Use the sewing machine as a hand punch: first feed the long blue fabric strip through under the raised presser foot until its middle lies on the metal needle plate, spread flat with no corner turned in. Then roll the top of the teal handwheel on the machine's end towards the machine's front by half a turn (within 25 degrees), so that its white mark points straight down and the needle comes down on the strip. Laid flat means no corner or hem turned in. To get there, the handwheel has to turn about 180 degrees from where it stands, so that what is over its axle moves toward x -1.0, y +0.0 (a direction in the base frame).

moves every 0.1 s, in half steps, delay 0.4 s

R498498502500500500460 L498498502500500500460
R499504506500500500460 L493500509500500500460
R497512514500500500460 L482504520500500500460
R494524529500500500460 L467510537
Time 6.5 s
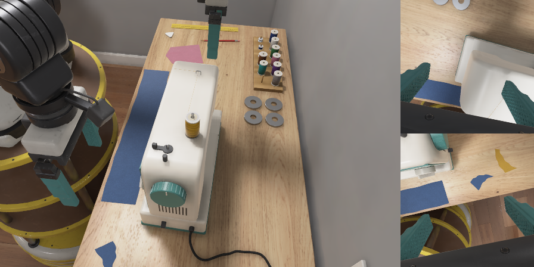C551 R453615326500600500488500401110e380517367 L514614422500600500489500401110e435529458

R493538541500500502461 L451516556500500500460
R496548549 L440520569500500500476
R497554554 L436526574
R495554555500500502500 L434530576
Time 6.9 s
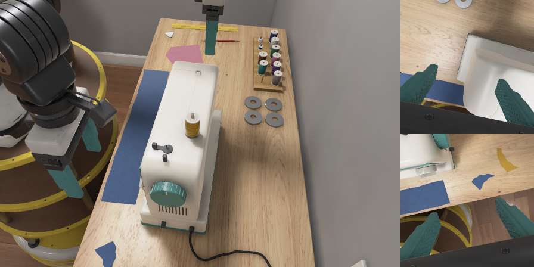C551 R453618329500600500488500401067e380517367 L510615426500600500488500401070e431527460

R494556553 L434532574
R494558553500500502500 L436534572500500500500
R494558551 L438538570
R494558551500500502500 L440544569
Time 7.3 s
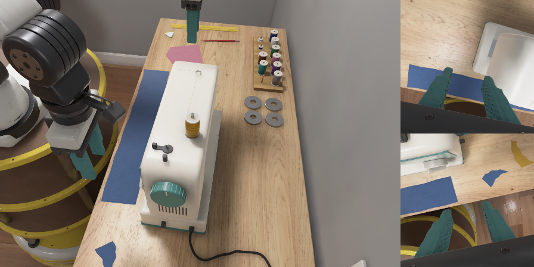C551 R452630340498600500488500401046e382517367 L497621442500600500488500401046e419521469

R494558549 L440550567
R496558547500500502500 L443554563
R496560543502500502500 L447560559
R495560541502500502500 L451568556
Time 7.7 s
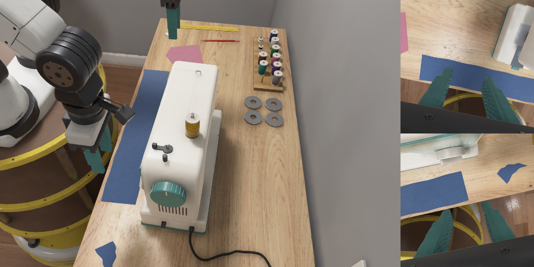C551 R451643351496600500488500401046e388518366 L484630457500600500488500401046e409519475

R495558537500500502500 L454574550
R495556531500500504500 L462580543500502500500
R496554524 L467586535
R496550520500500502500 L474588526
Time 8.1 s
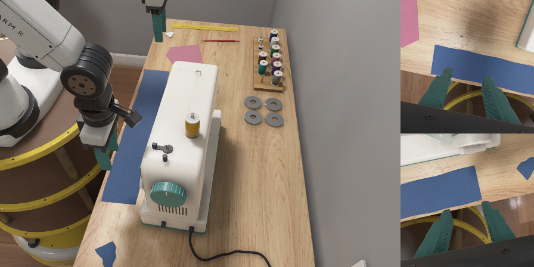C551 R451657361494600501488500401046e399521364 L472644471500600500488500401046e406518479

R495546514500500502500 L481588518
R497534508500500502500 L487572511
R498522504 L493550507
R498510500 L496526502
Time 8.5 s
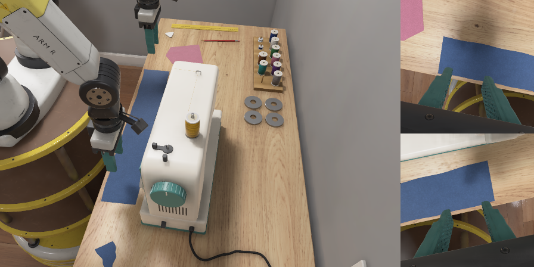C551 R450669367491600501488500401046e412526362 L466663479500600499487499401046e416522480

L498508500
R498500500
hold
hold
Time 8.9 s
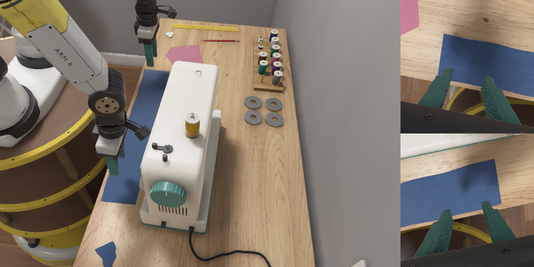C551 R450675368490599501488500401046e418528362 L464675480500600500488500401046e428527480

hold
hold
R498498500
hold
L496498500
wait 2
R498518500 L498520496
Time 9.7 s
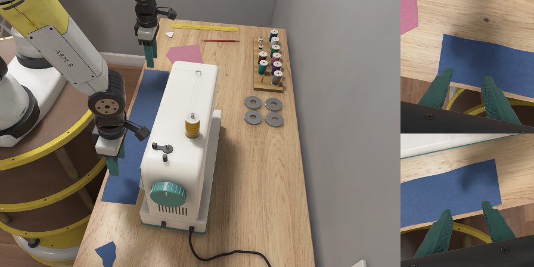C551 R450675368490599501488500401046e418528362 L464675480500600500488500401046e428527480

R500542502 L497542490
R502566504 L497566486
R502578504 L495578484500498500500
R500570502500498500500 L495570486
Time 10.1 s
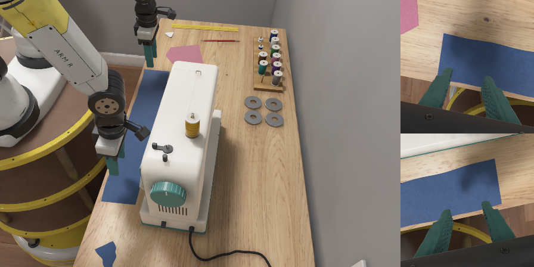C551 R450675368490600501488500401046e419529362 L464675480500600500488500401046e429527480

R498550502 L495550490
R498528502 L496530496
R498514502 L498514498
R498506500 L500504500
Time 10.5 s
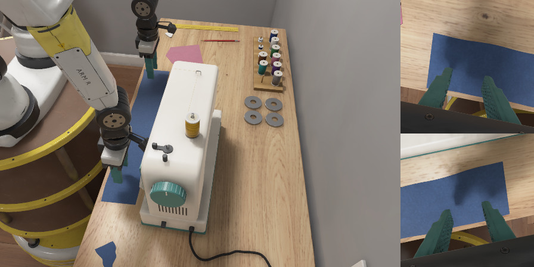C551 R451691369489599501488500401046e435539363 L463691477499600500488500401046e446538477

hold
hold
L498500500
R498502500500500500490 L498500500500500500490
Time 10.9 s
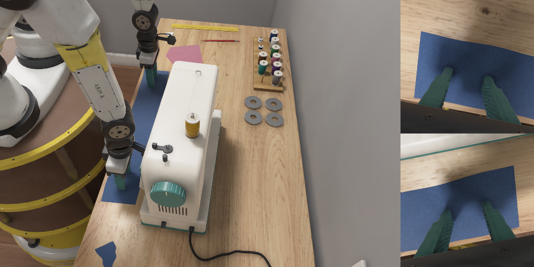C551 R451696369490599501489500401046e439543364 L463697476500600500488500401046e450541476

R498502502500500500490 L498502496500500500490
R499502508500500500490 L497504492500500500490
R499502514 L497504484
R500502518 L496504482500500500490
R500502520500500500490 L494504480500500500490
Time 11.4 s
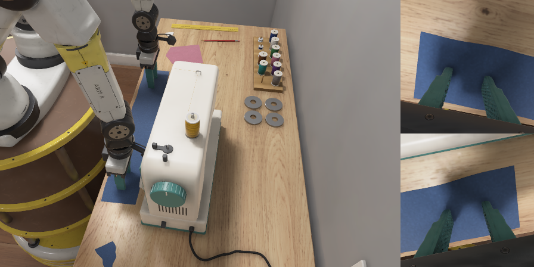C551 R451696369490599501489500401046e439543365 L463697476500600500489500401046e450541475

R500502518500500500490 L494504482500500500490
R499502510500500500490
R498502504500500500490
R498502500500500500492 L498504498500500500490
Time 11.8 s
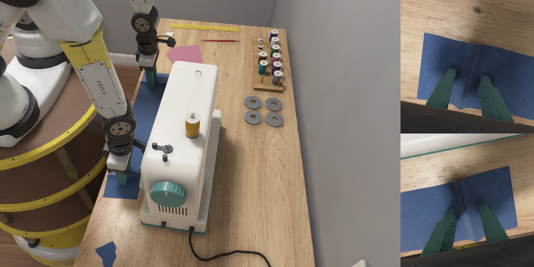C551 R451696373490599501489500401026e440543367 L463697473500600500488500401036e450541472

R498502500500500500492 L498504500500500500490
L498504500500500500491
R498502500500500500495 L498504500500500500492
L498504500500500500495
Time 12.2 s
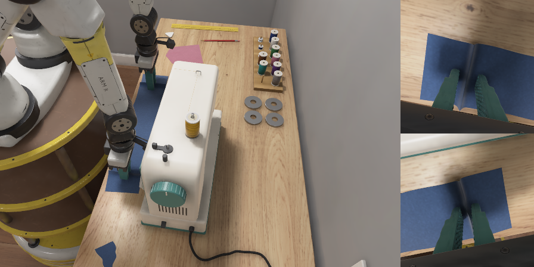C551 R451696374490599501489500401006e440543369 L463697471500600500488500401017e450541471

hold
hold
hold
hold
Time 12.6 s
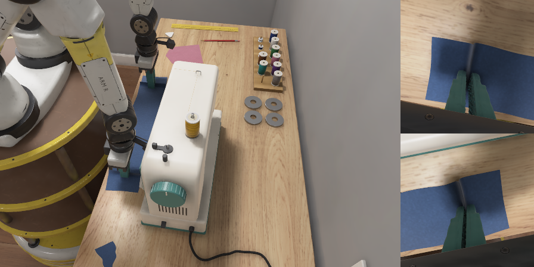C551 R451696374490599501489500401002e440543369 L463697471500600500488500401007e450541471

hold
R500488500 L498490500
R500470500 L498472500
R498444500 L498442502
R496422500 L498420502
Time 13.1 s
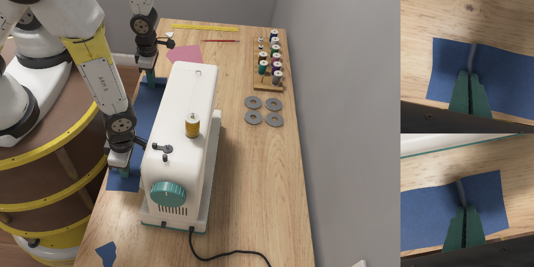C551 R451696374490599501489500401002e440543369 L463697471500600500488500401002e450541471

R498410500 L498408500
R498406498 L498406500
R498408498 L498408502
R498416500 L498416502
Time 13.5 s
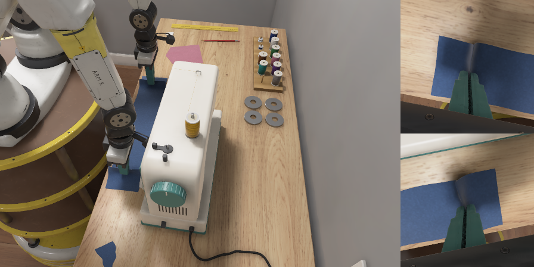C551 R451688374490600501489500401002e429534367 L463688472500600500488500401002e439532473

R500436500 L500436500
R500458500 L500458500
R498480500 L500480500
hold
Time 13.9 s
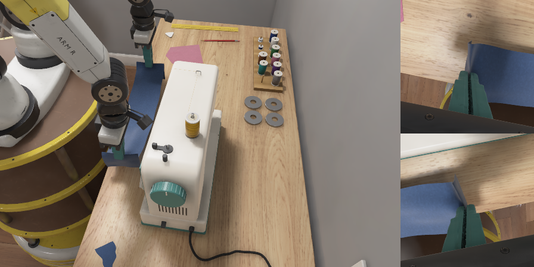C551 R451668374490600501489500401002e410524366 L462668472500600500488500401002e417521476

hold
hold
hold
hold
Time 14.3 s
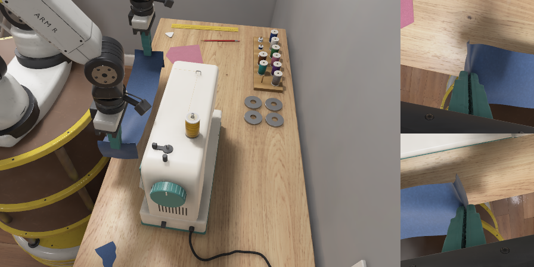C551 R451660374490599501489500401002e405522367 L463660472500600500488500401002e412520477

hold
hold
hold
hold
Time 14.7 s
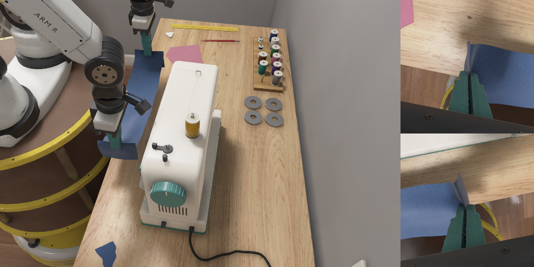C551 R451660374490599501489500401002e405522367 L463660472500600500488500401002e412520477

hold
R501498506500506500500 L512498503500504500500
R501498514500510500500 L533498505500510500500
R502498524500518500500 L561498509500518500500
R503498532500524500500 L585498511500524498500
R503496538502528500500 L597496510500528498500
R504496542502532500500 L601496507500530498500
R504496544500532500500 L605496503500532498500
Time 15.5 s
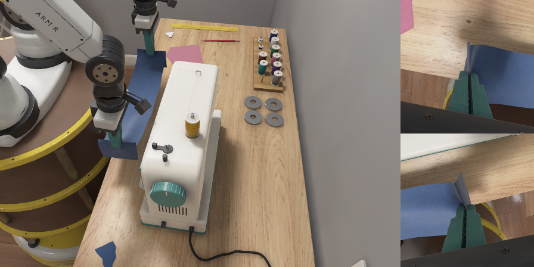C551 R452660376490599501483500401002e406522368 L468660473500600500483500401002e417521476

R504496546500532500500 L606496497500534498500
R506496546502534500500 L603496489500534498500
R504496546502536500500 L601496483502534498500
R504496548500536500500 L598496476502534498500
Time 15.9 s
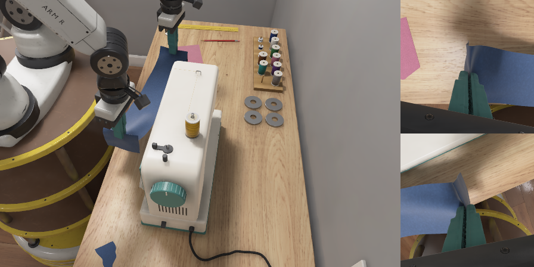C551 R453659384490599504462500408002e407522371 L490659474500600500462500408002e431528477

R504496550500536500500 L596496470500536498500
R506496550502536500500 L591496464500536500500
R506496550502536500500 L585496457500536500500
R504496550500536500500e511502515 L578496449500538498500
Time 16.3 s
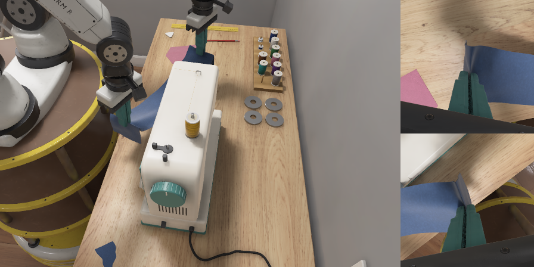C551 R454659395492599506439500421002e408522375 L513659471500600500439500421002e445537476

R504496550500536500500 L570496446500538498500
R504496550502536500500 L561494441500536498500
R504496548502538500500 L553496439500536498500
R506496550500538500500 L543496436500536498500
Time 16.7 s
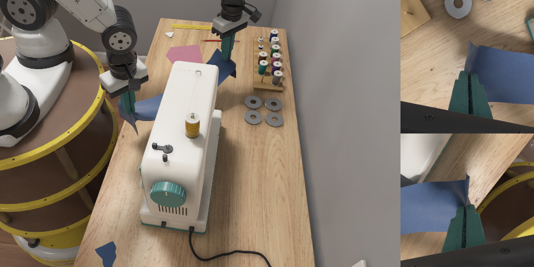C551 R456658406494599508420500441002e409522379 L533658463499600500420499441002e458549472

R506496550500536498500 L534496433500536498500
R504496550500536498500 L526496432500536498500
R504496550500536500500 L518496430500536498500
R506496550500536500500 L510496433500538500500
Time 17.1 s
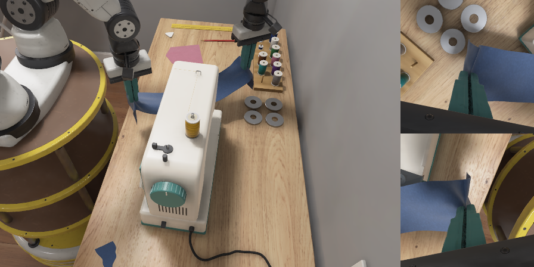C551 R458657417496599510406500466002e411522384 L546657449499600500406499466002e466560466

R504496548502536500500 L502496434500536500500
R503500538502532498500 L495500440500530498500
R502506526500524498500 L492506449500524498500
R498512504500514500500 L493510462500514500500
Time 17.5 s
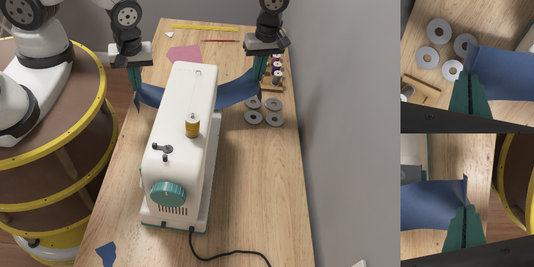C551 R460657428499599510400500493002e411522391 L552657434500600500400500493002e470567458

R495516484 L493514470
R493512466 L493512470
R492506457500498500500 L493506466500498500500
R490500451500496500500 L491500463500496500500
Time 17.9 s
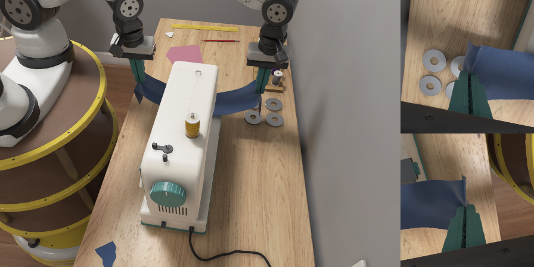C551 R461658435502599510401500514002e412523396 L551658422500600500401500514002e471570453

R490498449500496500500 L491498461500496500500
R490500451498496500500 L491498461
R492500455 L491498465500496500500
R493500464498498500500 L494498476
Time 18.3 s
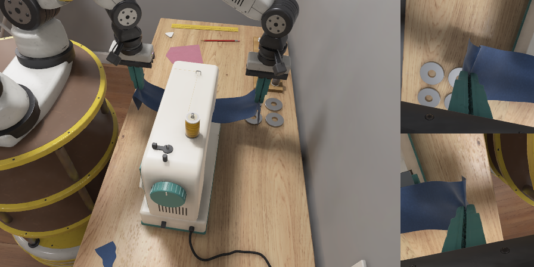C551 R459660427502599511401500514002e412522391 L550660415500600500401500514002e471572448

R494498478500498500500 L495498484
R497498490
hold
hold
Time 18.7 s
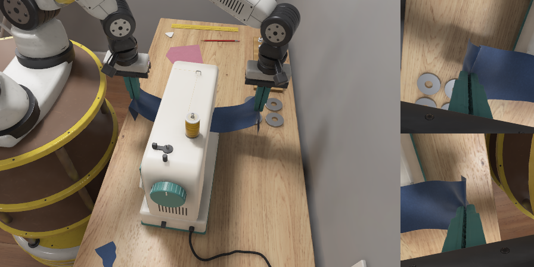C551 R458660417501599510401500512002e409521387 L549660407500600500401500511002e471573444

hold
L498498500
R496502500 L498502500
R494518501 L500518500
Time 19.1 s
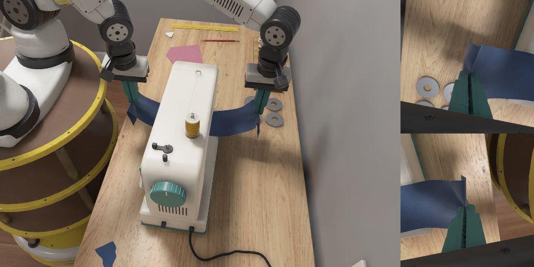C551 R458660415501599510401500511002e409521386 L549660406500600500401500511002e471573443

R490538503498500498500 L504540500498500502500
R488562503 L510566499496500504500
R486578503496500498500 L512582499496500504500
R486580501496500498500 L510584499496500504500
R492572501 L502576500498500504500
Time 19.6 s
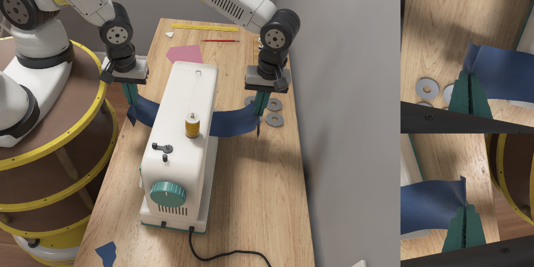C551 R456664415501600510401500511002e412522388 L549664405499600500401499511002e472577443

R512552497498500498500 L484554501499500506500
R530534493 L466534505497500506500
R536526495 L460524507494500504500
R534528495 L460526505494500503500
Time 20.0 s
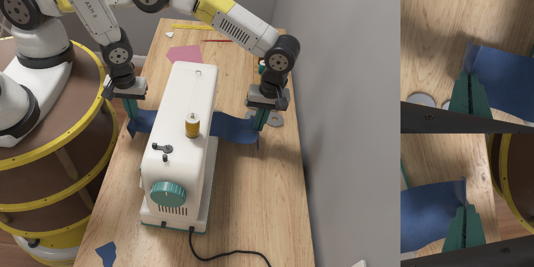C551 R455681416502600507401501510002e427530396 L552682405495600498401495511002e477592441

R526534496 L470530503492498503500
R516538497 L480532504492498503500
R508534499 L486528503494500501500
R504524500500502498540 L490520501494500501540
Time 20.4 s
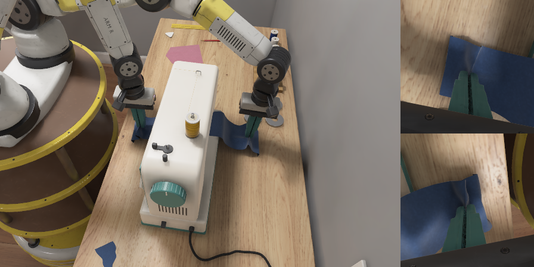C551 R462689414502600507401501510002e436537398 L545690406491599494401492511002e477588446

R500512500500500498540 L498510500496500498540
R496504500500500500540 L502504500500500498540
R492502501500500500540 L506504499500500498540
R488502501500500500538 L510502499500500498540
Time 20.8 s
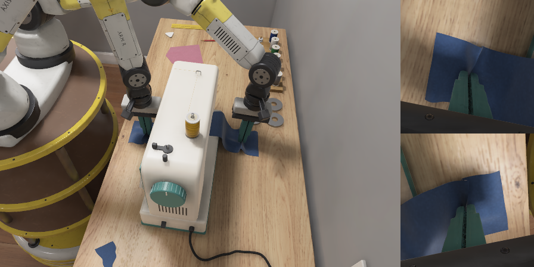C551 R464696414502600507401502511002e442543399 L542696407490599489401491511002e477589449

R486502501 L512504499500500498523
R486502501 L512504497500502498500
R488502501 L510504497500502498500
R488502501 L510504497500500498500
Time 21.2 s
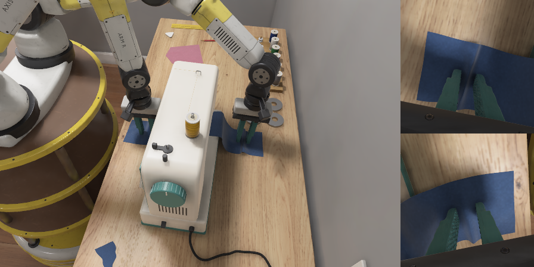C551 R464696414503600507401502511044e442543400 L543696407492599488401493510041e478589449

hold
hold
R496502500
hold
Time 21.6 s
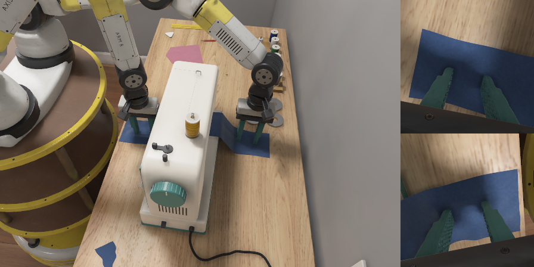C551 R461696414502600507401502511044e442543400 L547696406494599488401495511044e478591448

R496500500 L498500500
R496486500 L498488500
R498466498 L498472500
R497440488506500499500 L498444502
R494424476512502499500 L497424508502500500540
R492422458518502498500 L500420518504498498540
R491428447522502500500 L502426528504496498540
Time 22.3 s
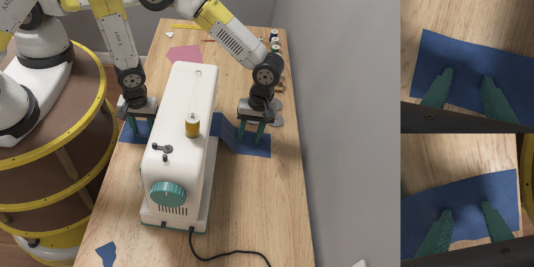C551 R461694414502600507401501511044e439540399 L547695406494599488401495511044e478590448

R491434441526502500500e433478371 L503430536504494500540
R491436441526502500500e427482398 L504434542506494497540
R491438439528502500500e429486422 L506432548508494497540
R492440430532504501500e436492433 L507428554508494497526
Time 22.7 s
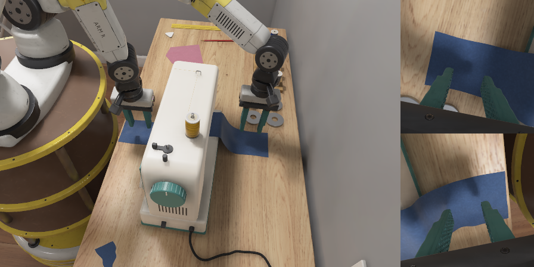C551 R460679408504599517401502512044e425530375 L547679409495599490401496510044e475579451

R491446420536504501500 L507426556508492497500
R491456412538504499500 L507426554508492497500
R492466406538504499500 L504436546506494497500
R492472404538504499500 L503454534504496498500
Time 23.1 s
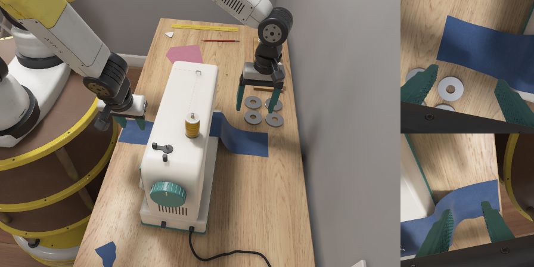C551 R458665394505593536401499514044e408526357 L549664418497600494400497505108e471570455

R492472402538502501500 L502472522
R491472400538502501500 L499488510502498500500
R492472402538504501500
R492472402538504499500
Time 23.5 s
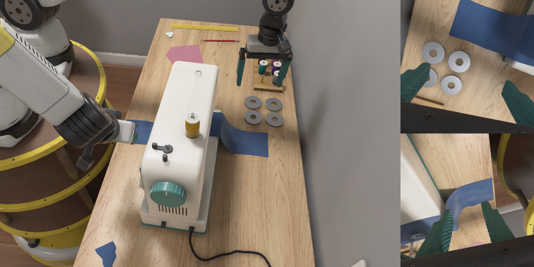C551 R456656374507580560401496517044e402530343 L551650429500600499400500500110e468564458

R496474402538504499540
R504476401538504501540
R518480404536502501540
R534484409534502499540e522608426
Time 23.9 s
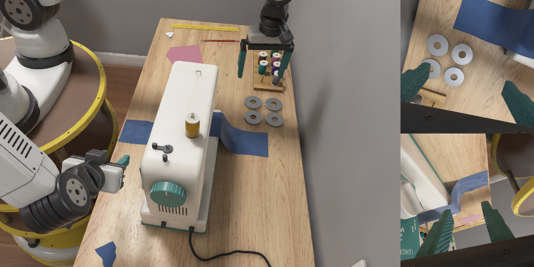C551 R455649353509560579402492518044e402541327 L551647431500600500400500499110e468563458

R551488421534504499527
R569490442534504501500
R585492465532504501500
R595492486532504499500e550616476
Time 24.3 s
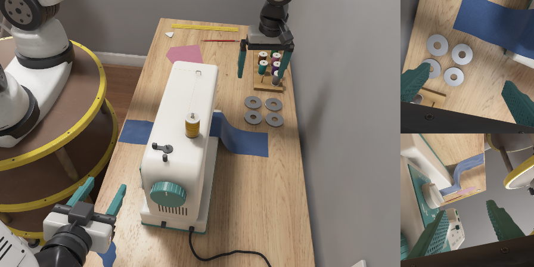C551 R457644331512537592402488517080e405560311 L551647430500600500400500498110e468563458

R588494496528502500500e538612481
R564496501520502500500e529588489
R540498503512502501500e518558494
R518500504506502499500e510532499
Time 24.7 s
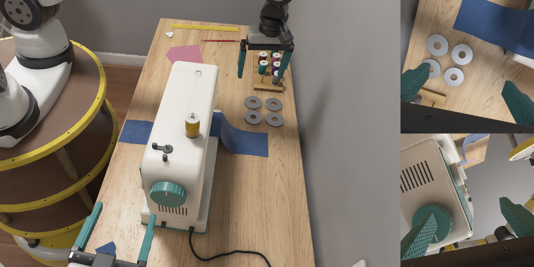C551 R473641318515514598403485517097e414584303 L551647430500600500400500499110e468563458

hold
hold
hold
hold
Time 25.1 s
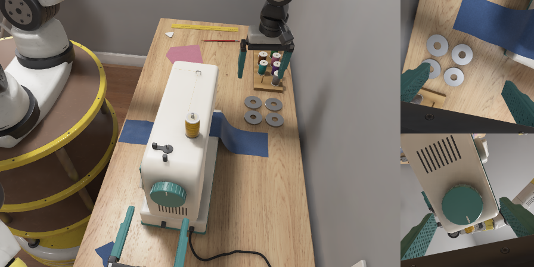C551 R486641318515501599403483515097e418596301 L551647430500600500400500499110e468563458

R498498504
R499498506 L496498504
hold
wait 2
R501498514
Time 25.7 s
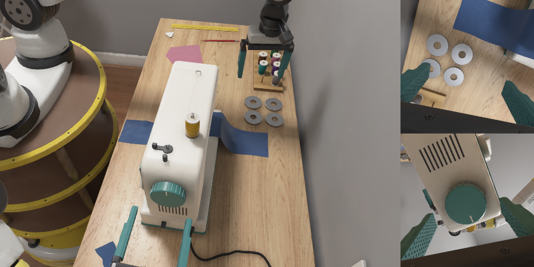C551 R486641318516500599403483516097e418596301 L551647431500600500400500498110e468563458

R502498526
R506496542
R508496551
R506496546
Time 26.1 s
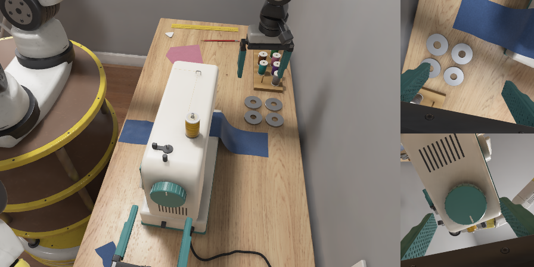C551 R486641319516500599403483516097e418595301 L551647431500600500400500498110e468563458

R503496532
R499498516
R499498506
hold
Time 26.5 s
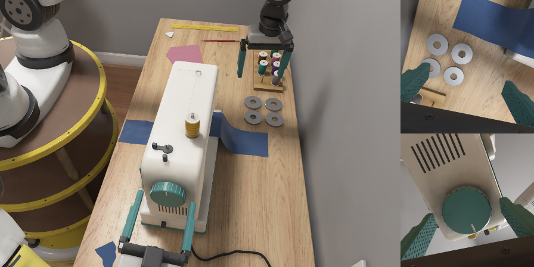C551 R488640328516500599403483516097e418590303 L551647431500600500400500498110e468563458

hold
R498498502500498500466
hold
hold
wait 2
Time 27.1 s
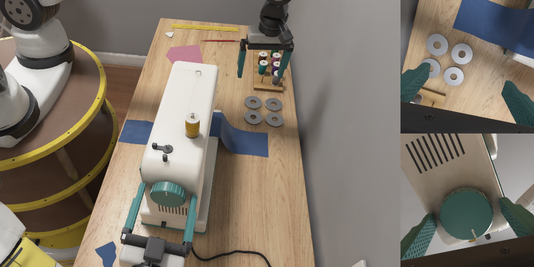C551 R489640330516500599403483516097e418589303 L551647431500600500400500498110e468563458

hold
R496498502499500488500
R496498502495500468500
R496498502491500443500
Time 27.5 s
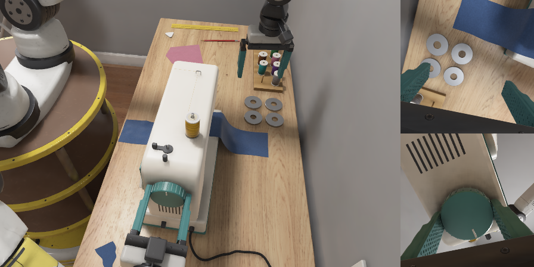C551 R489640330515500599403483515071e418589303 L551647431500600500400500498110e468563458

R498498502487500417500
R498498502486500403500
R498498502485500397500 L498500502
R498498502485500397500
R498496502485500399500e476532482
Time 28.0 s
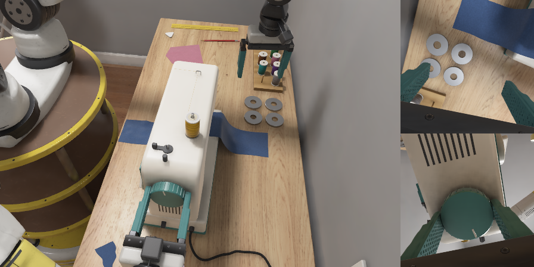C551 R489640330515500599402515515071e416590301 L551647431500600500400500499110e468563458

R498496502487500399500
R498496502487500397500
R500496502487500397500
R500496502487500399500
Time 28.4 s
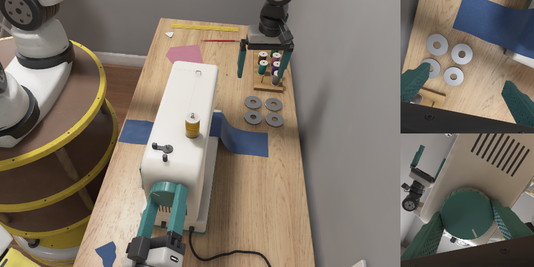C551 R488641330515501599441580508071e410595298 L551648431500600500400500498110e468563458

R500494502487500399500
R500494502489500397500
R500494502489500397500
R498494502489500399500
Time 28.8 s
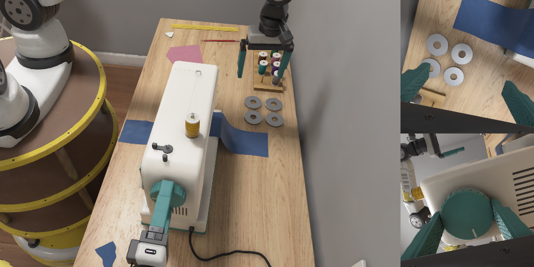C551 R488641330515501599515599496071e406601295 L551647431500600500400500498110e468563458

R498494502492500410500
R498492502494498430500
R498492502496498454500
R498492502500498480500
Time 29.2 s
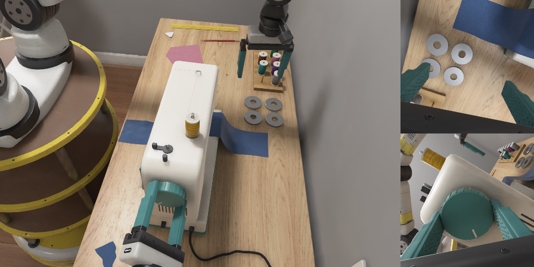C551 R488641330516502599579559486071e401608293 L551647431500600500400500498110e468563458

Re508520503
hold
hold
hold
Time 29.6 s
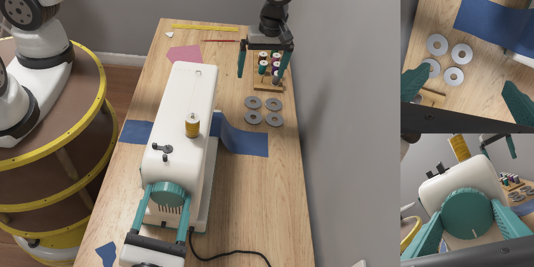C551 R489641330517502599597518483071e398612292 L551648431500600500400500498110e468563458

R498492502504498500521
hold
hold
hold
hold
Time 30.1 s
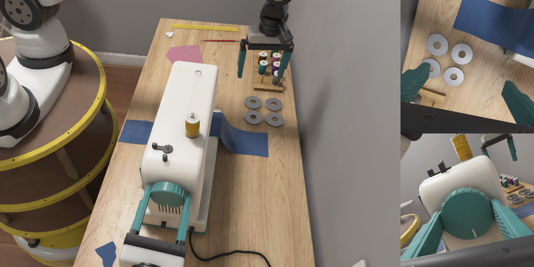C551 R489641330517501599597517483071e398613292 L551647431500600500400500499110e468563458

hold
R498500496500502500518
R497500484500506500500
R493500468500512500500
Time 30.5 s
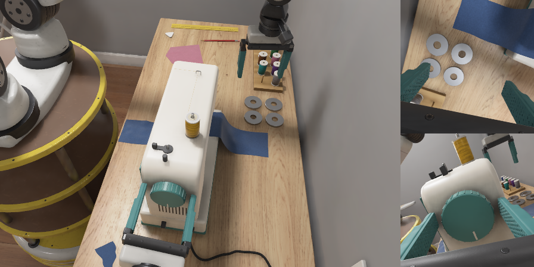C551 R489640330516500599597517484092e399614292 L551647431500600500400500498110e468563458

R488498455500520500500
R484498449500524500500
R480498452500524500500
R480498458500522500500 L498498502
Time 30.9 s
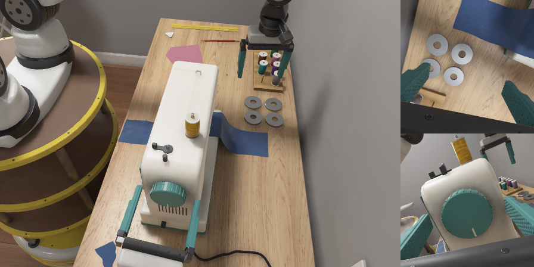C551 R488640326520500598596517480110e396614292 L551648431500600500400500499110e468563458

R483498467500518500500
R489498483500512500500
R494498495
hold
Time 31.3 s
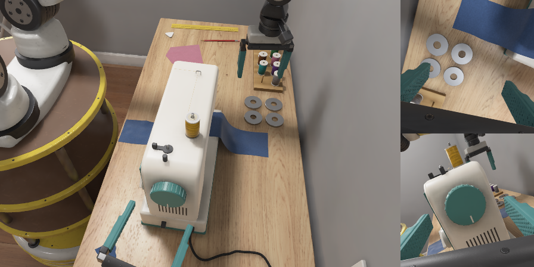C551 R485640315537500593591517463110e384613290 L551647431500600500400500498110e468563458

hold
hold
hold
hold
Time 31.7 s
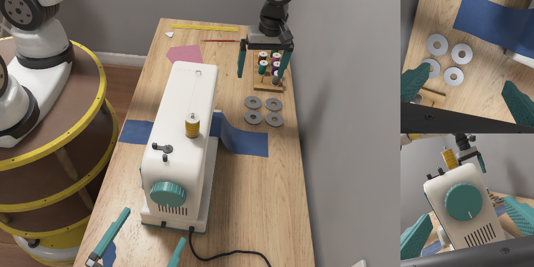C551 R483640312542500591589518458110e380612289 L551647431500600500400500499110e468563458

hold
hold
hold
hold
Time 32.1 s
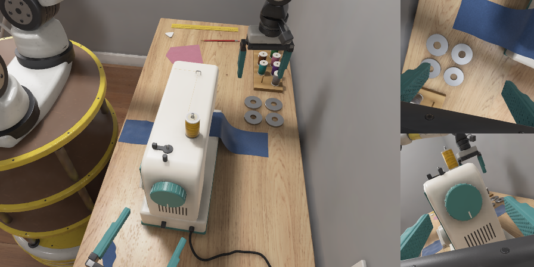C551 R483640312542500591589518458110e380612289 L551647431500600500400500499110e468563458

hold
hold
hold
hold
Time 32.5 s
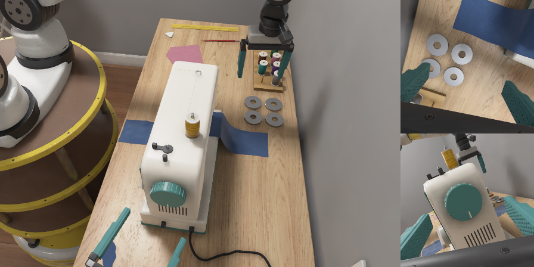C551 R483640312542500591589518458110e380612289 L551647431500600500400500499110e468563458

done
